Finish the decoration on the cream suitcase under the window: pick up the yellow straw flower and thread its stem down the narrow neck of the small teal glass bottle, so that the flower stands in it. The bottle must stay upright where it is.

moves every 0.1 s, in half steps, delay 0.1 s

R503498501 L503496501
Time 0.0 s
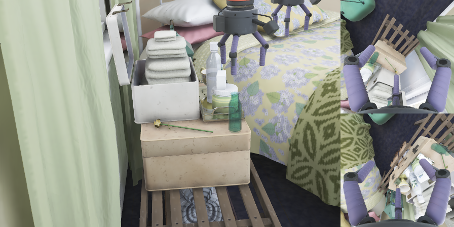C523 R597569580500600500461500408102e667457593 L541571490500600500461500408102e612463467

R503500501 L503500501
R503510501e496516500 L503508501e496516502
R503524501e496530500 L503524501e496532502
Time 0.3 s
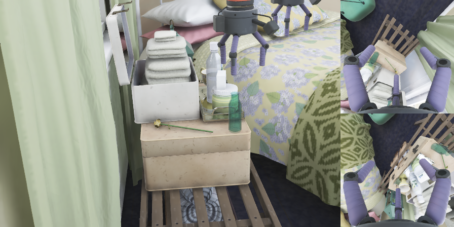C523 R597570580500600500461500408102e667457593 L541571490500600500461500408102e612463467

R503540501e496546502 L503540501e496546502
R503554501e494558501 L503554501e495558503
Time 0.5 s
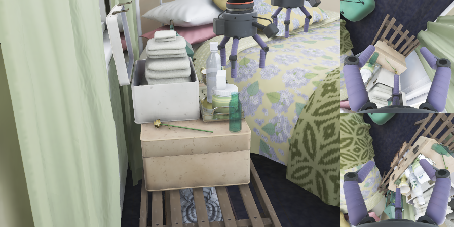C523 R597572580500600500461500408102e667459592 L541573489500600500461500408102e612464467

R503562501e492562502 L503560501e492562502
R503562501e494564501 L503560501e495564503
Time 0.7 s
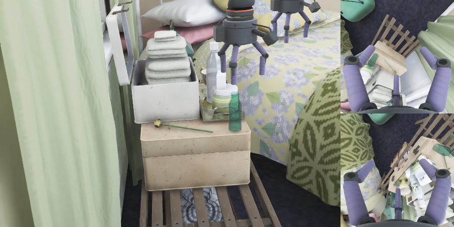C523 R597577580500600500461500408102e667463593 L541578490500600500461500408102e612468467

R503558501e494562501 L503558501e495562503
R503552501e496558502 L503552501e496560502
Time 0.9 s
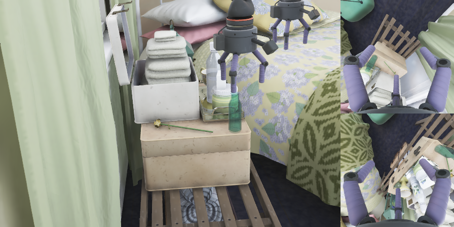C523 R597582580501600500461500408102e666467593 L541583489500600500461500408102e612473467

R503554501e496558502 L503552501e496560502
R503556501e496560502 L503554501e496562502
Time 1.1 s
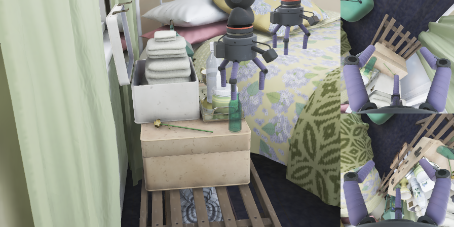C523 R597586580500600500461500408102e666472593 L541588489500600500461500408102e612478467

R503556501e496562502 L504556503e496564502
R503556501e498564501 L503556501e496564502
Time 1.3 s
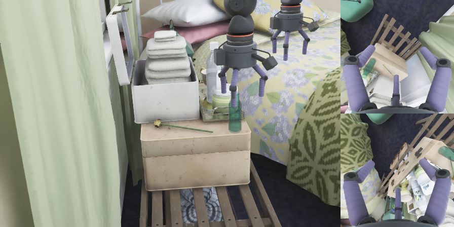C523 R597591580500600500461500408102e666476593 L541592489500600500461500408102e612482467

R503560501e496566500 L503558501e496566502
R503558501e496564500 L503558501e496566502
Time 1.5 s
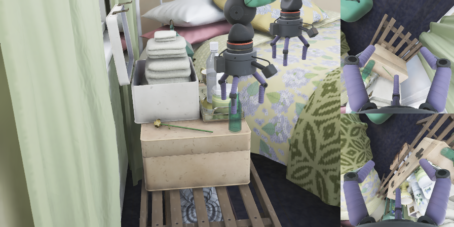C523 R597596580500600500461500408102e666481593 L541597490500600500461500408102e612487467

R503558501e496564500 L503558501e496564502
R503554501e498560501 L503554501e496562502
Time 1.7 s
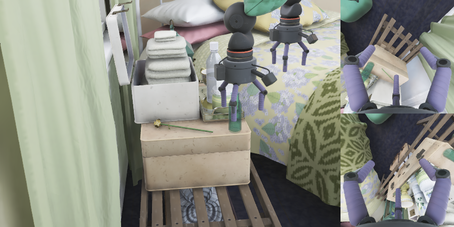C523 R597601580500600500461500408102e666486593 L541602490500600500461500408102e612492467

R503548501e500558500 L503546501e499558503
R503536501e503550501 L503534501e501550502
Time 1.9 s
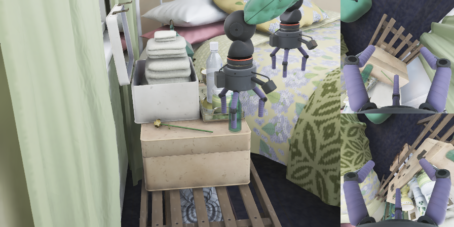C523 R597605580500600500461500408102e666491593 L541607489500600500461500408102e612497467

L503518501
hold
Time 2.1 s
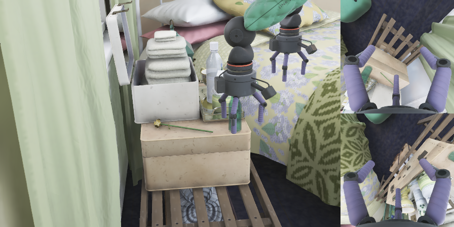C523 R597609580500600500461500408102e667495593 L541610489500600500461500408102e612501467

hold
R503500501
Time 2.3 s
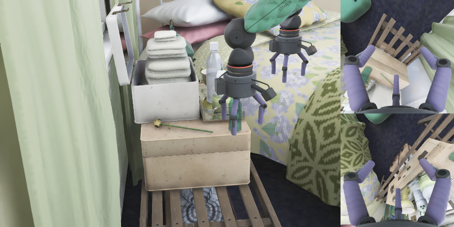C523 R597609580500600500461500408102e667497593 L541610489500600500461500408102e612502467

hold
hold
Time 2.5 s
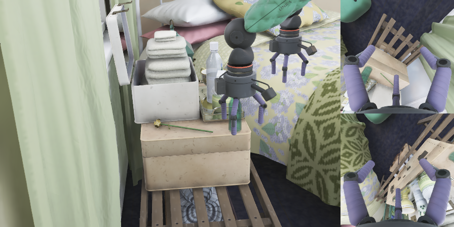C523 R597609580500600500461500408102e667497593 L541610490500600500461500408102e612502467

hold
L495498513498508501460
L488498530499518503460
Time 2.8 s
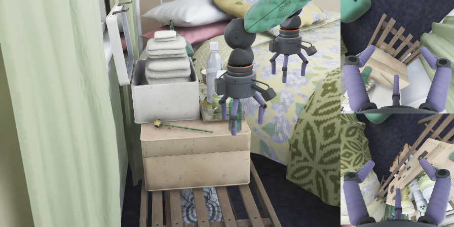C523 R597609580500600500461500408102e667497593 L541610489500600500461500408102e612502467

L478500551499530503460
L472500565499540503460
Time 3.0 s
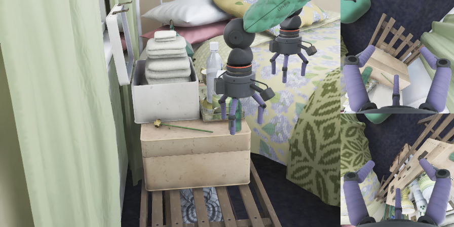C523 R597609580500600500461500408102e667497593 L541611491500600500458500409100e612503468

L467502577497546504460
L464504585497550504460
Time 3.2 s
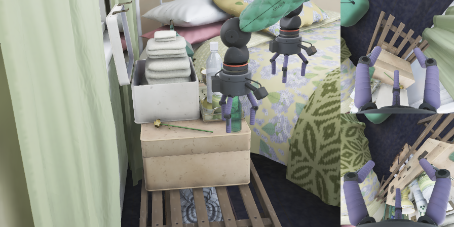C523 R597609580500600500461500408102e667497593 L538611496499600500449499414070e610504470

L460506591497550504500
L459508594498550505500
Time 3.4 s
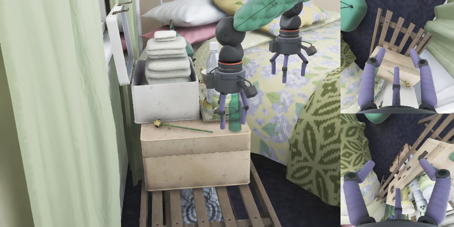C523 R597609580500600500461500408102e667497593 L535611502498600499438498421057e607507475

L457510597498552505500
L456512600498552505500
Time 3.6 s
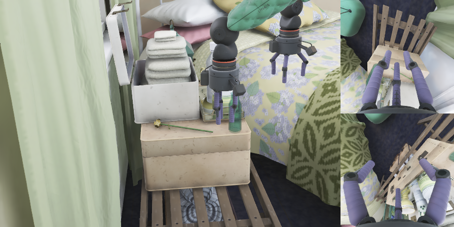C523 R597609580500600500461500408102e667497593 L532612509498600498428497431030e605510479

L454516605498552505500
L450520612498550505500
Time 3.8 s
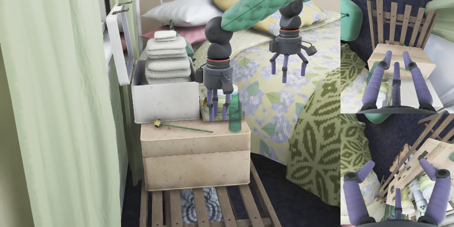C523 R597609580500600500461500408102e667497593 L528613517496600498419496442030e602513484

L448526617498550505500
L446530620498550505500
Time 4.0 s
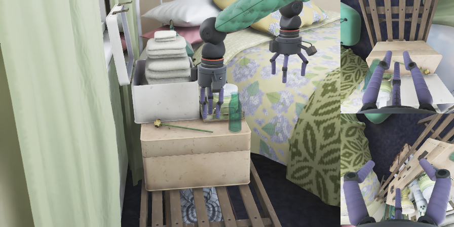C523 R597609580500600500461500408102e667497593 L524615526495600498411495454030e599518491

L448540620499546503500
L449548610499538503500
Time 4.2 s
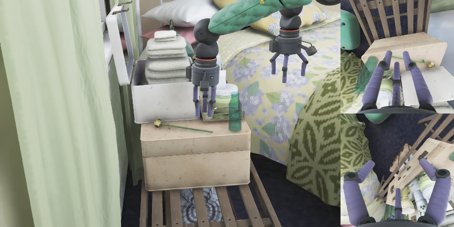C523 R597609580500600500461500408102e667497593 L520617535494600499406494467030e597525498

L462554586499526503500
L475552557
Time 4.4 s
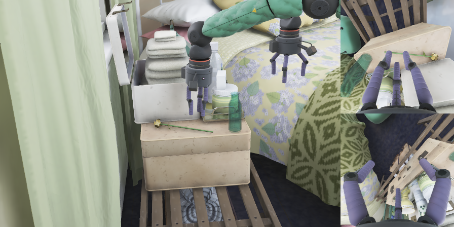C523 R597609580500600500461500408102e667497593 L515621545493600499403493478030e594535506

L486536531
L495520513
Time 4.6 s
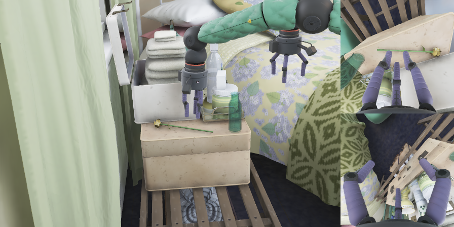C523 R597609580500600500461500408102e667497593 L513626550493600499402493484030e593545511

hold
hold
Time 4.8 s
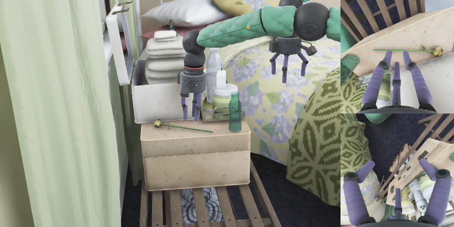C523 R597609580500600500461500408102e667497593 L512628552493600499402492484030e593549513

hold
hold
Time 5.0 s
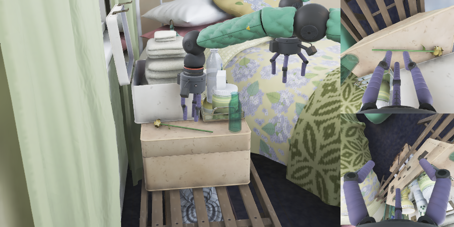C523 R597609580500600500461500408102e667497593 L512629552492600499402492484030e593549514

hold
L504494498
L505492497
hold
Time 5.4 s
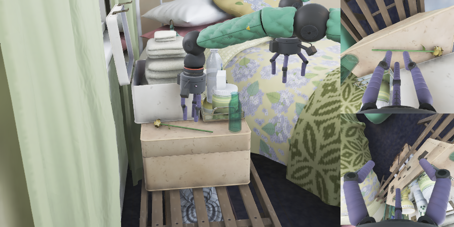C523 R597609580500600500461500408102e667497593 L512629552492600499402492484030e593549513

hold
hold
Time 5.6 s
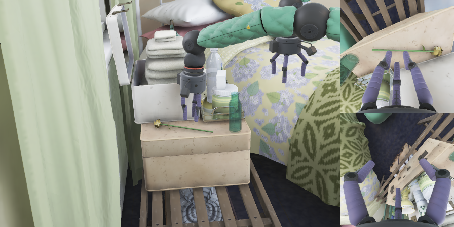C523 R597609580500600500461500408102e667497593 L512628552492600499402492484030e593548513

L502516499
L501532497
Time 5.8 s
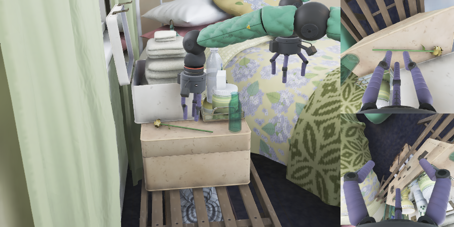C523 R597609580500600500461500408102e667497593 L512628552492600499402492484030e593548513

L499546498
L499548498
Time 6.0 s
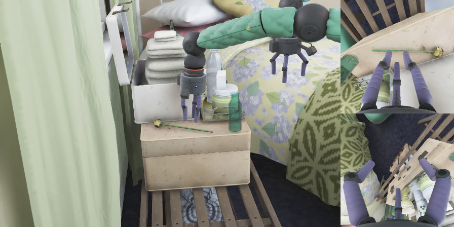C523 R597609580500600500461500408102e667497593 L512630552492600499402492484030e593550513

L500542500
L502534499
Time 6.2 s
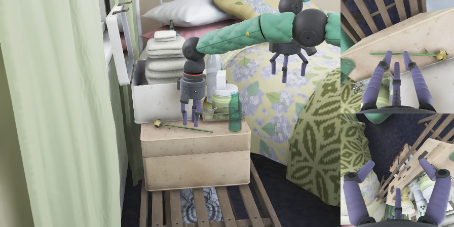C523 R597609580500600500461500408102e667497593 L511634552492600499402492484030e593554514

L502522499
hold
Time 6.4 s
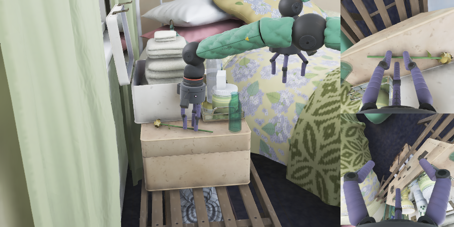C523 R597609580500600500461500408102e667497593 L511638552492600499402492484030e592556514

hold
L504502498500500500479
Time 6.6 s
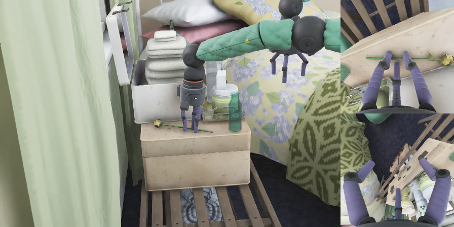C523 R597609580500600500461500408102e667497593 L511639552492600499402492484030e592557515

hold
hold
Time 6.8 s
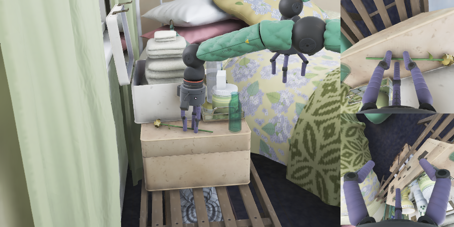C523 R597609580500600500461500408102e667497593 L511639552492600499402492484030e592558515

hold
hold
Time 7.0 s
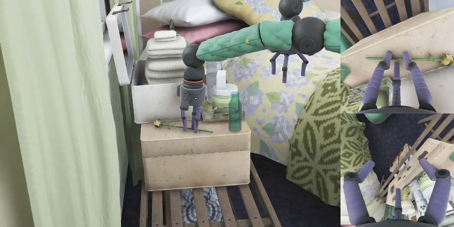C523 R597609580500600500461500408102e667497593 L511639552493600499402493484028e592558515

L502500499
hold
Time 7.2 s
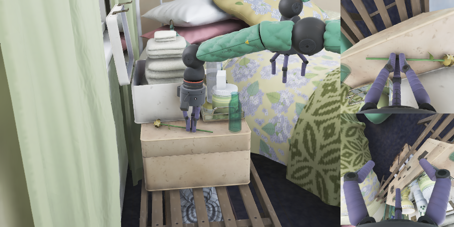C523 R597609580500600500461500408102e667497593 L511639552493600499402493484010e592558515

hold
hold
L507494501501494502500
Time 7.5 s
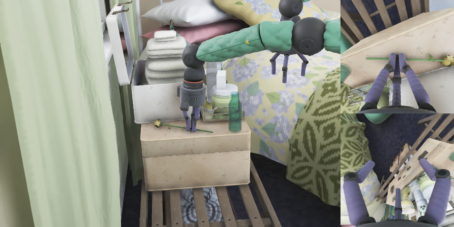C523 R597609580500600500461500408102e667497593 L511639552493600499402493484010e592558515

L513490500501486502500
L525486501501476502500
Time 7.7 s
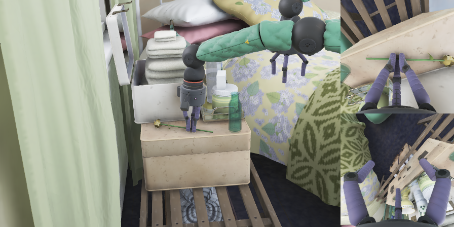C523 R597609580500600500461500408102e667497593 L511639552492600499402492483010e592558515

L531484500500466500500
L537486502500460500500
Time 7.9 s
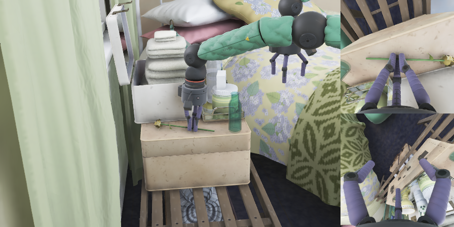C523 R597609580500600500461500408102e667497593 L513638552492600498403492476009e592554514

L539490503500458500500
L541494502500456500500
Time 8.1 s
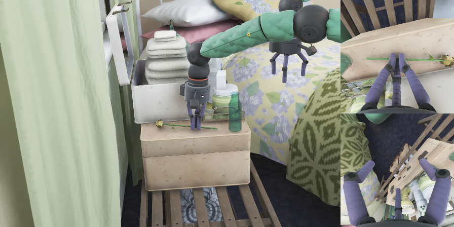C523 R597609580500600500461500408102e667497593 L516638552493600498407492465009e593550513

L541496502500456500500
L540500500500458500500
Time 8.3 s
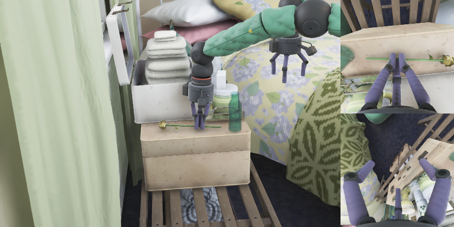C523 R597609580500600500461500408102e667497593 L519637553493600497411492454009e594546512

L537504502500460500500
L530506501500468500500
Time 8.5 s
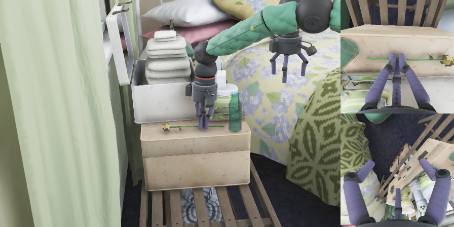C523 R597609580500600500461500408102e667497593 L522638553493600496417492444009e594543512

L525508501500476500520
hold
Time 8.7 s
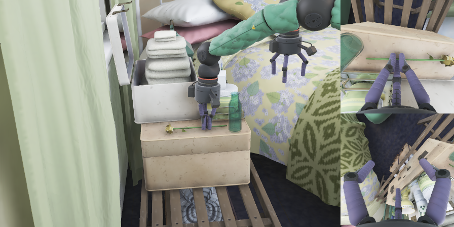C523 R597609580500600500461500408102e667497593 L524639553494600495423492437009e595542512

L509502500500492500500
hold
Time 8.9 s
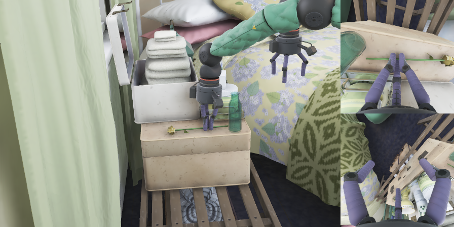C523 R597609580500600500461500408102e667497593 L525639553494600495425492434009e595541511

hold
hold
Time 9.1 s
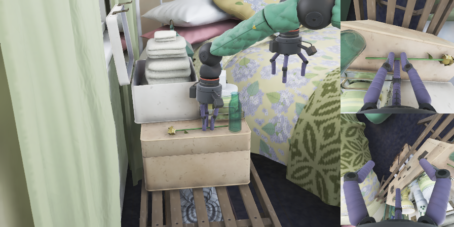C523 R597609580500600500461500408102e667497593 L525639553493600495426492433026e595541511

hold
hold
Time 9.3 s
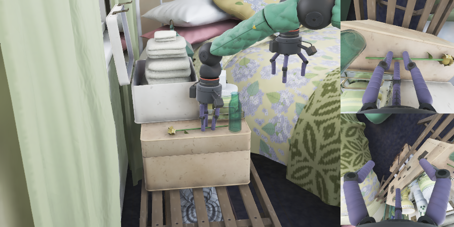C523 R597609580500600500461500408102e667497593 L525639553493600495426492433029e595541511

L502480499500502500500
L497462499500508500500
L487454497501520502500
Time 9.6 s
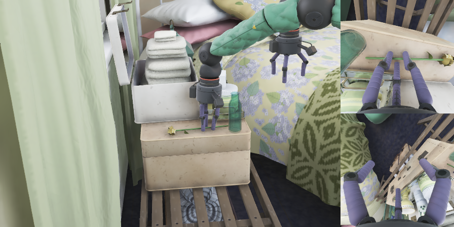C523 R597609580500600500461500408102e667497593 L525639553494600495426492433029e595541511

L480458496501532502500
L478474495500542504500
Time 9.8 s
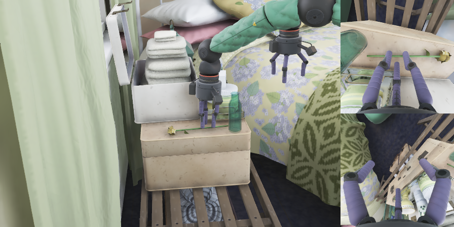C523 R597609580500600500461500408102e667497593 L524635553493600495424492436029e595539511

L475482495500548504500
L472486494500550504500
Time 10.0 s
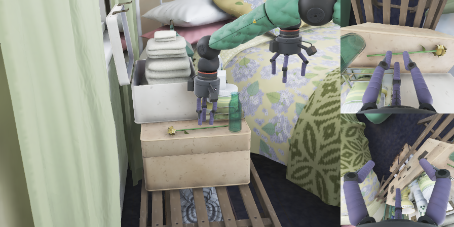C523 R597609580500600500461500408102e667497593 L522633552492600496417491444029e595538511

L472488494500550504500
L472490494500550504500
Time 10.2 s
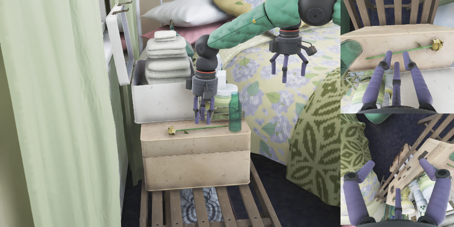C523 R597609580500600500461500408102e667497593 L520632552490600498411490456029e595538510

L470492493501552506500
L470492493501552506500
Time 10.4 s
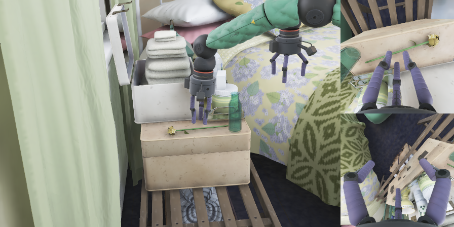C523 R597609580500600500461500408102e667497593 L518631552489599499406489469029e595539510

L470494493499550507500
L470496493498550505500
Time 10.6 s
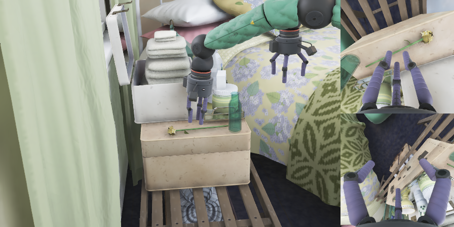C523 R597609580500600500461500408102e667497593 L515631551488599501402488483029e594540509

L468496494498550505500
L467496492500550504500
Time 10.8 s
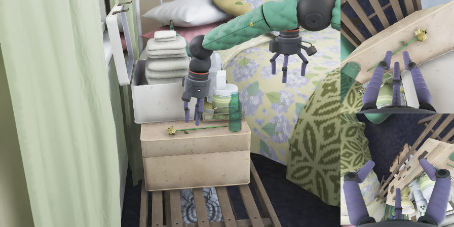C523 R597609580500600500461500408102e667497593 L512631551486599502401486496029e593542509

L467498492500546504500
L471498492500540504500
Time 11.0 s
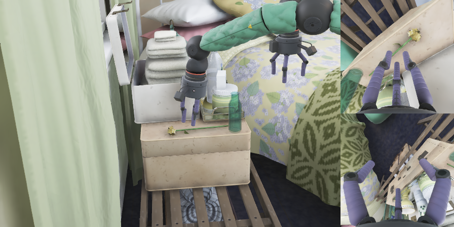C523 R597609580500600500461500408102e667497593 L510631550486599504402485510029e593544509

L479500495500530504500
L487498497501520502500
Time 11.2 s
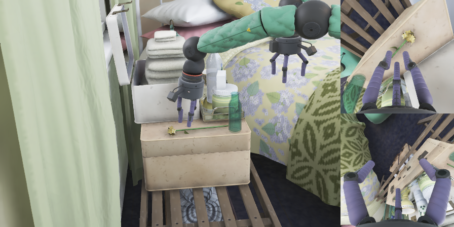C523 R597609580500600500461500408102e667497593 L507631549485599506404484522029e592547509

L495498498501510502500
hold
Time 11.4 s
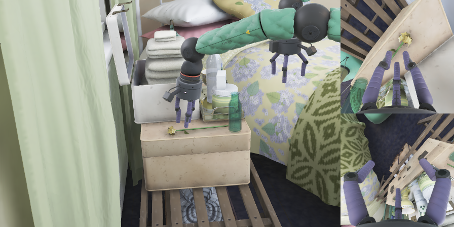C523 R597609580500600500461500408102e667497593 L505631549485599507406484528029e592549509

hold
hold
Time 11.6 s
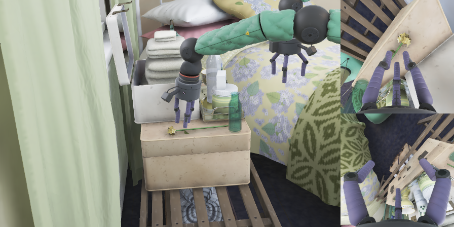C523 R597609580500600500461500408102e667497593 L505631549485599507406483530029e592550509

L497504499500500504500
L493514499499500507500
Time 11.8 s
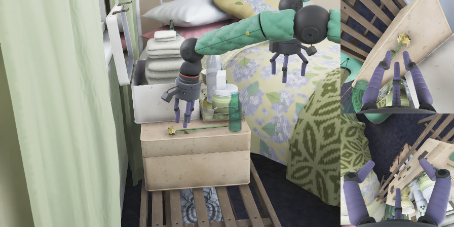C523 R597609580500600500461500408102e667497593 L505631549485599507406483530029e592550509

L491524500497500508500
L494530501
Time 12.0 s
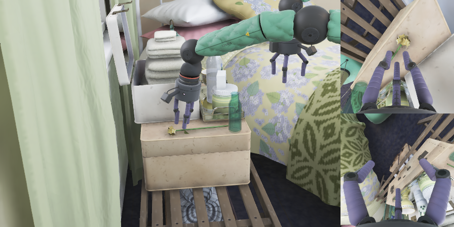C523 R597609580500600500461500408102e667497593 L504633549483598507407481530029e591550509

L494528501
L498524501
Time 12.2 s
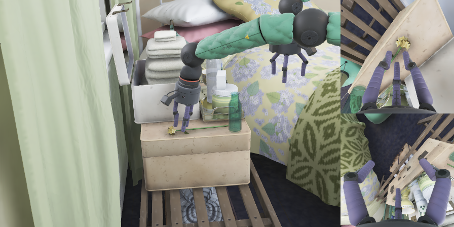C523 R597609580500600500461500408102e667497593 L503635549481598506407480530029e591552509

L500514500
L502506499
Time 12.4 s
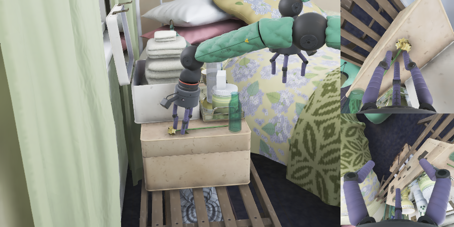C523 R597609580500600500461500408102e667497593 L503638549481598506407480530029e591554510

hold
L502498499501500502480
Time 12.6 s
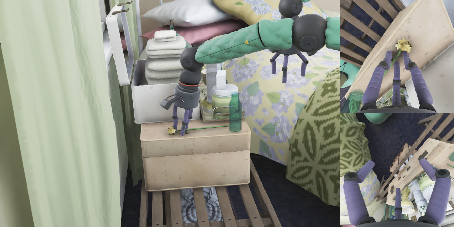C523 R597609580500600500461500408102e667497593 L503638550481598506407480530029e591555510

hold
hold
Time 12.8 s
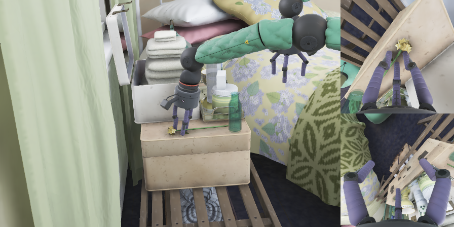C523 R597609580500600500461500408102e667497593 L503638550481598506407480530029e591555510

hold
hold
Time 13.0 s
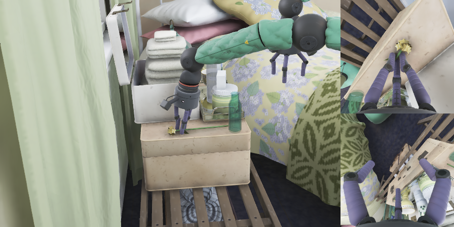C523 R597609580500600500461500408102e667497593 L502639550481598506407480530010e591555510

hold
hold
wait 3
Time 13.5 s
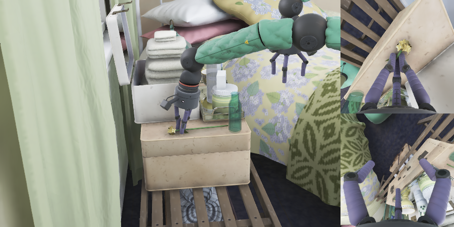C523 R597609580500600500461500408102e667497593 L502639550480598507407479530010e591555510

L504496500
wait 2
L504472503501500502497
L503446505503502505500
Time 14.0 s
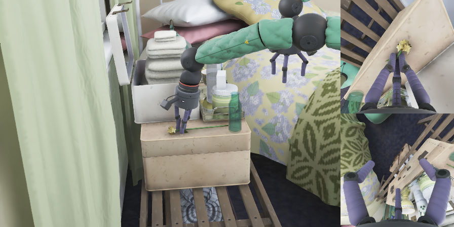C523 R597609580500600500461500408102e667497593 L502638550480598507407479530009e591555510

L502414513507508514500
L503392521510516524500
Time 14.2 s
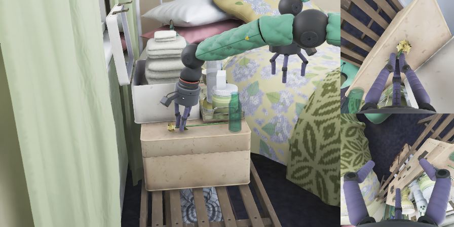C523 R597609580500600500461500408102e667497593 L502634550479597507407478530009e591552509

L507380528513522531500
L511376532514524538500
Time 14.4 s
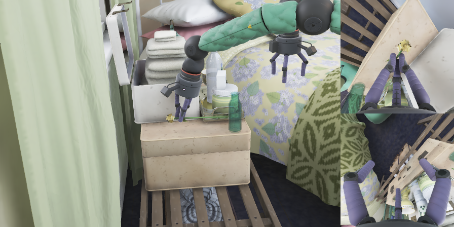C523 R597609580500600500461500408102e667497593 L502626552473596511411470534008e593543507

L515378530517526539500
L520380528517526539500
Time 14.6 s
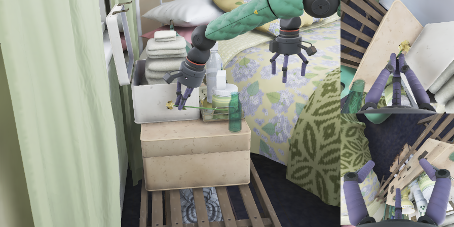C523 R597609580500600500461500408102e667497593 L503616554464592517417460538007e595532504

L524382526517526539500
L527386522517526539500
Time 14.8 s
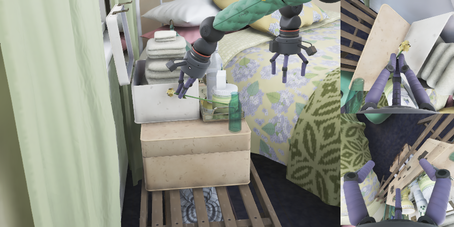C523 R597609580500600500461500408102e667497593 L504607557456586524424450542007e599523500

L531392518518526540500
L535396516518526540500
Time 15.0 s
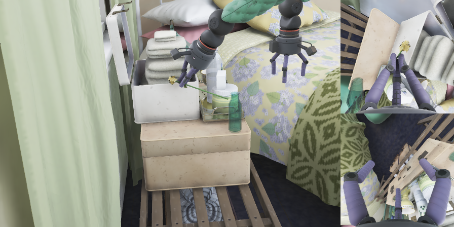C523 R597609580500600500461500408102e667497593 L506598559449580531434440545007e603515497

L539402512516526541500
L542406508515526539500
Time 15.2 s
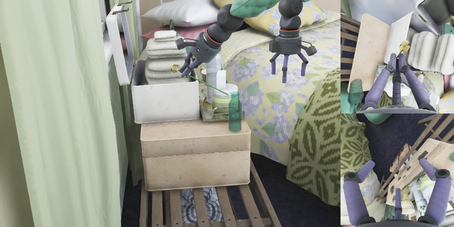C523 R597609580500600500461500408102e667497593 L508591560443572539444431546007e607508493

L549412505517526539500
L552418501517526539500
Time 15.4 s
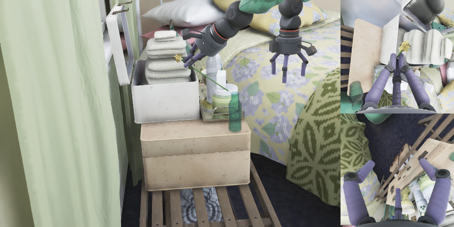C523 R597609580500600500461500408102e667497593 L511583560438564546455423546007e612504489

L556426497518526540500e551476455
L559434493518526540500
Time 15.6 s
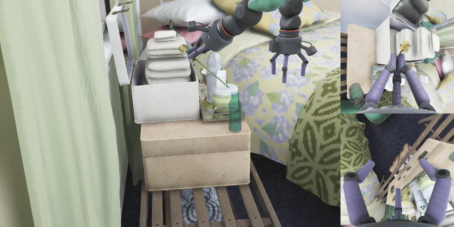C523 R597609580500600500461500408102e667497593 L515577560435555553467417545007e616500485

L562440490517526539500
L565446488517528539500
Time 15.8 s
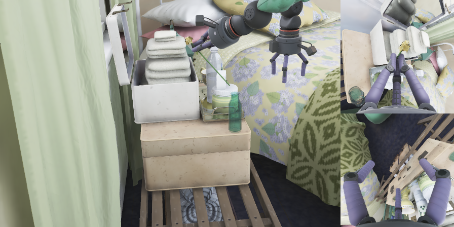C523 R597609580500600500461500408102e667497593 L520572559433545560480412543007e620498481

L565454483515528539500
L567462478516526541500
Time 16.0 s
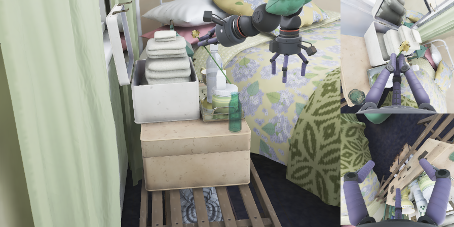C523 R597609580500600500461500408102e667497593 L524568558434535567492409540007e624497478

L568468475518526540500
L569474473518526540500
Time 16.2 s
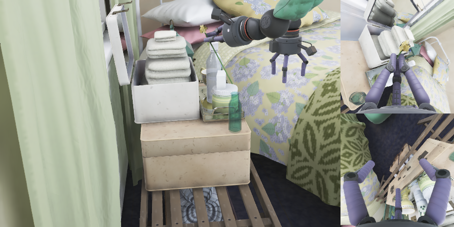C523 R597609580500600500461500408102e667497593 L530565556436525572505407536007e626496474

L568482471518526540500
L567490469517526539500
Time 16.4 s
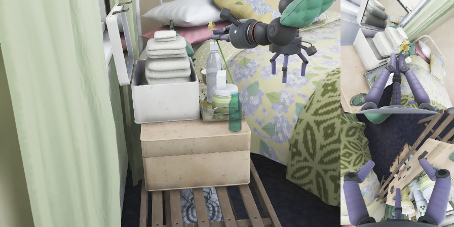C523 R597609580500600500461500408102e667497593 L535563554439514578518407531007e627496472

L565496470517526539500
L561500470516524537500
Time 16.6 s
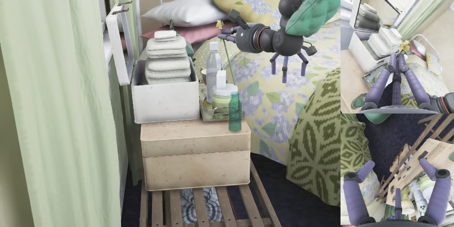C523 R597609580500600500461500408102e667497593 L540563552443504582530408525007e627497469

L550506475513522531500
L539506481510516524500
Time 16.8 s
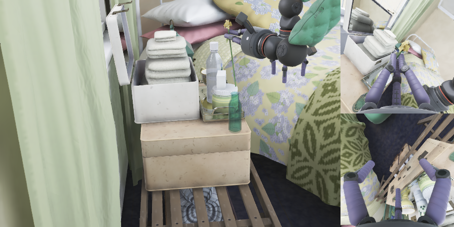C523 R597609580500600500461500408102e667497593 L545563549449495586541411519007e626499467

L523504488
hold
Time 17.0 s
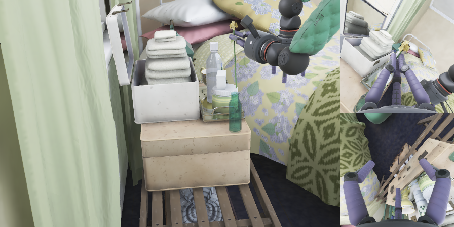C523 R597609580500600500461500408102e667497593 L548564548453490588547413515007e625502466

L506498499502502504500
hold
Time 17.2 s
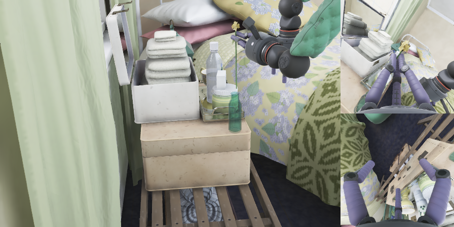C523 R597609580500600500461500408102e667497593 L548564547454488588549414514007e624503466

hold
hold
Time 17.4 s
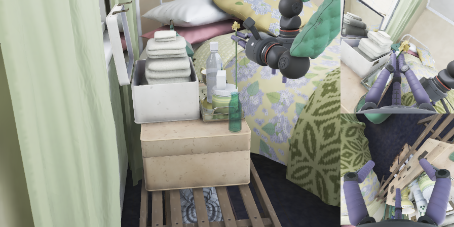C523 R597609580500600500461500408102e667497593 L548564547454488588549414514007e624503466

hold
hold
hold
L501498502
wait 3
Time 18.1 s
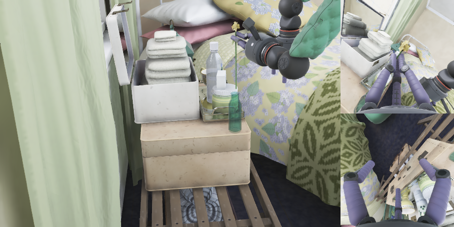C523 R597609580500600500461500408102e667497593 L548564547455488588549414513007e624503466

L501508502
L499520503
L499532503
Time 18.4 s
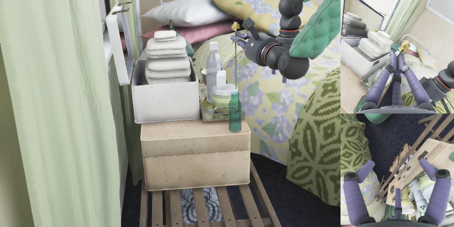C523 R597609580500600500461500408102e667497593 L548565547455488588549414513007e623503466

L500538500501500502500
L504548500
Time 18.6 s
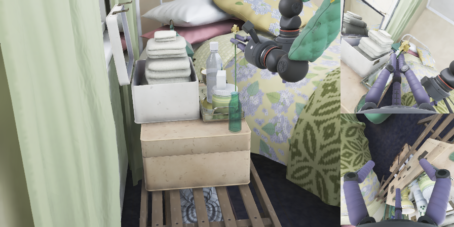C523 R597609580500600500461500408102e667497593 L548567548455488588549414513007e622505466

L504560500
L504576500
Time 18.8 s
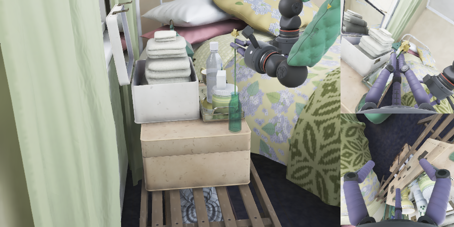C523 R597609580500600500461500408102e667497593 L548571548455488588549414513007e620508467

L503590501
L503598501
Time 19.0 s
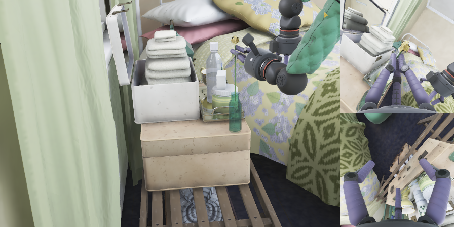C523 R597609580500600500461500408102e667497593 L548576548455487588550414513007e617511467

L502594499
L504582500
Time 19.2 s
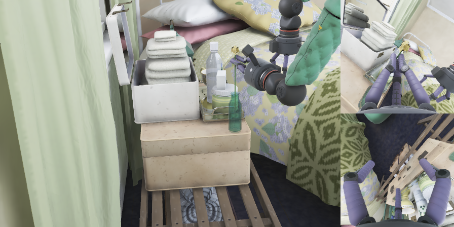C523 R597609580500600500461500408102e667497593 L548584548455487588550414513007e613517468

L504568500
L503550501
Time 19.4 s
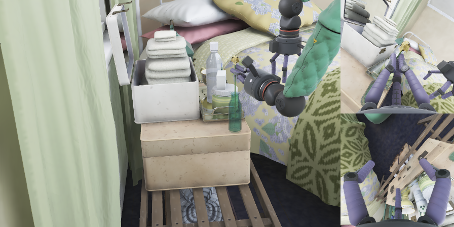C523 R597609580500600500461500408102e667497593 L548592548455487588550414513007e610523468

L503536501
L503522501
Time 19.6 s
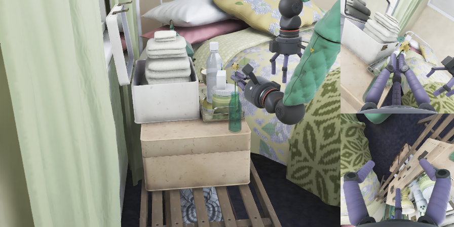C523 R597609580500600500461500408102e667497593 L548597548455487588550414513007e608527469

hold
hold
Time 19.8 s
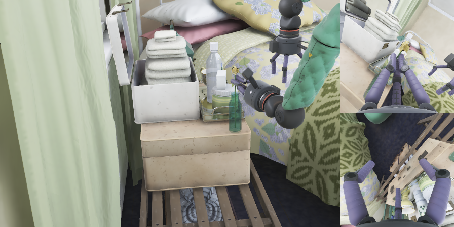C523 R597609580500600500461500408102e667497593 L548599548455487588550414513007e607529469

hold
hold
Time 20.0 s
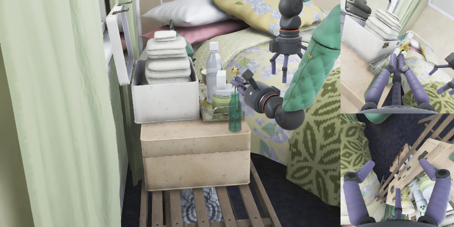C523 R597609580500600500461500408102e667497593 L548600548455487588550414513007e607529469

L503496501500500500515
hold
hold
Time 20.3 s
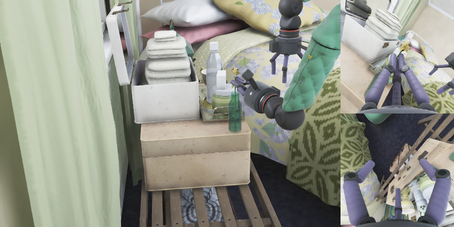C523 R597609580500600500461500408102e667497593 L548600548455487588549414513007e607529469

hold
hold
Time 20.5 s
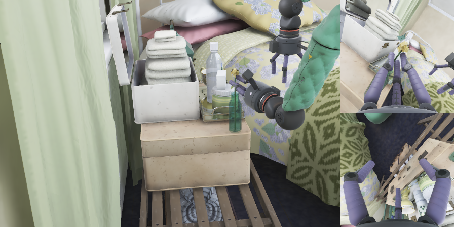C523 R597609580500600500461500408102e667497593 L548600548455487588549414513022e607529469

hold
hold
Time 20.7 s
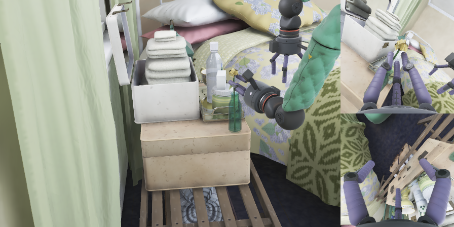C523 R597609580500600500461500408102e667497593 L548600548455487588549414513022e607529469

hold
L502496499
L506496490
L513496480
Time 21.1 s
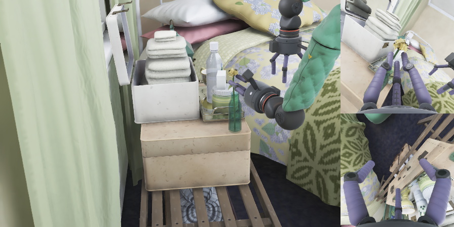C523 R597609580500600500461500408102e667497593 L548600548455487588549414513022e607529469

L519498466
L526496454498500501540
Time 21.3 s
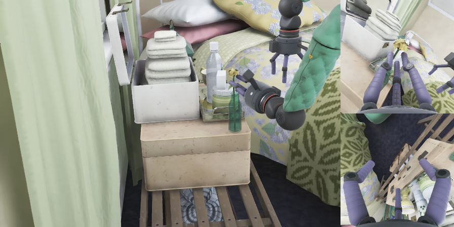C523 R597609580500600500461500408102e667497593 L549600546455487588549414513022e607529468

L534496438498500501540
L540496427500500500540
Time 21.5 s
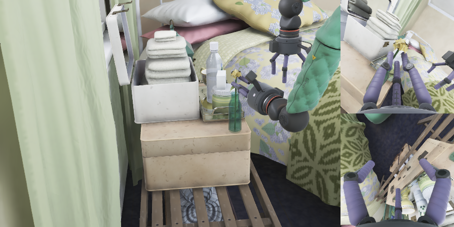C523 R597609580500600500461500408102e667497593 L550600543455487588549414513022e608528466

L540496431500500500540
L534496443500502500540
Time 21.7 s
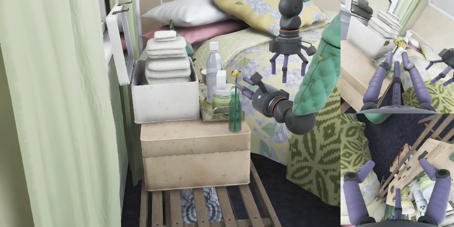C523 R597609580500600500461500408102e667497593 L553600537454488588549414514029e610527462

L523496464500502500540
L513498480500502500540
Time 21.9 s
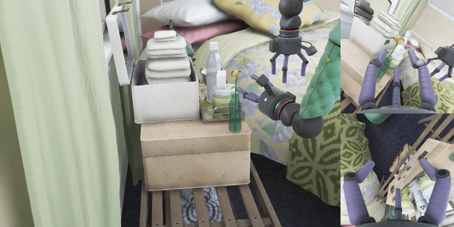C523 R597609580500600500461500408102e667497593 L556600532454488588549414514062e612526458

hold
L504496498
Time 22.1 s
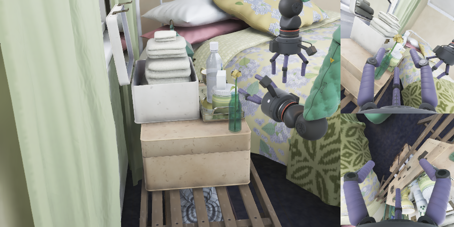C523 R597609580500600500461500408102e667497593 L557600530455488588549414513068e612526457

hold
hold
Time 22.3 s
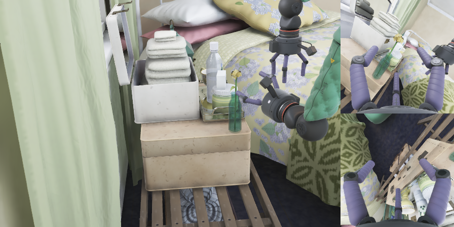C523 R597609580500600500461500408102e667497593 L557600530455488589549414513101e612526457

hold
hold
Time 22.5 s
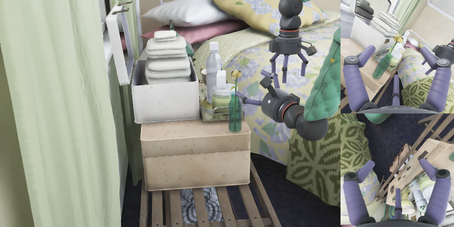C523 R597609580500600500461500408102e667497593 L557600530455488589549414513102e613526457

hold
hold
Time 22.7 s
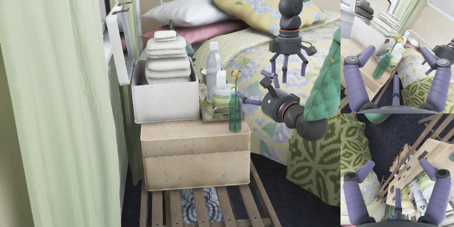C523 R597609580500600500461500408102e667497593 L557600530455488589549414513102e613526457

hold
hold
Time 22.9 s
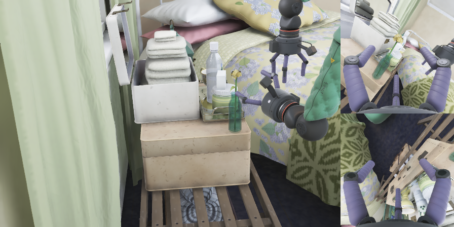C523 R597609580500600500461500408102e667497593 L557600530455488589549414513102e613526457

hold
hold
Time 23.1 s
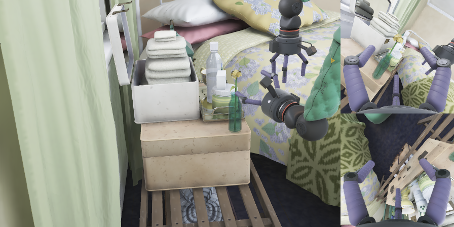C523 R597609580500600500461500408102e667497593 L557600530455488589549414513102e613526457

done
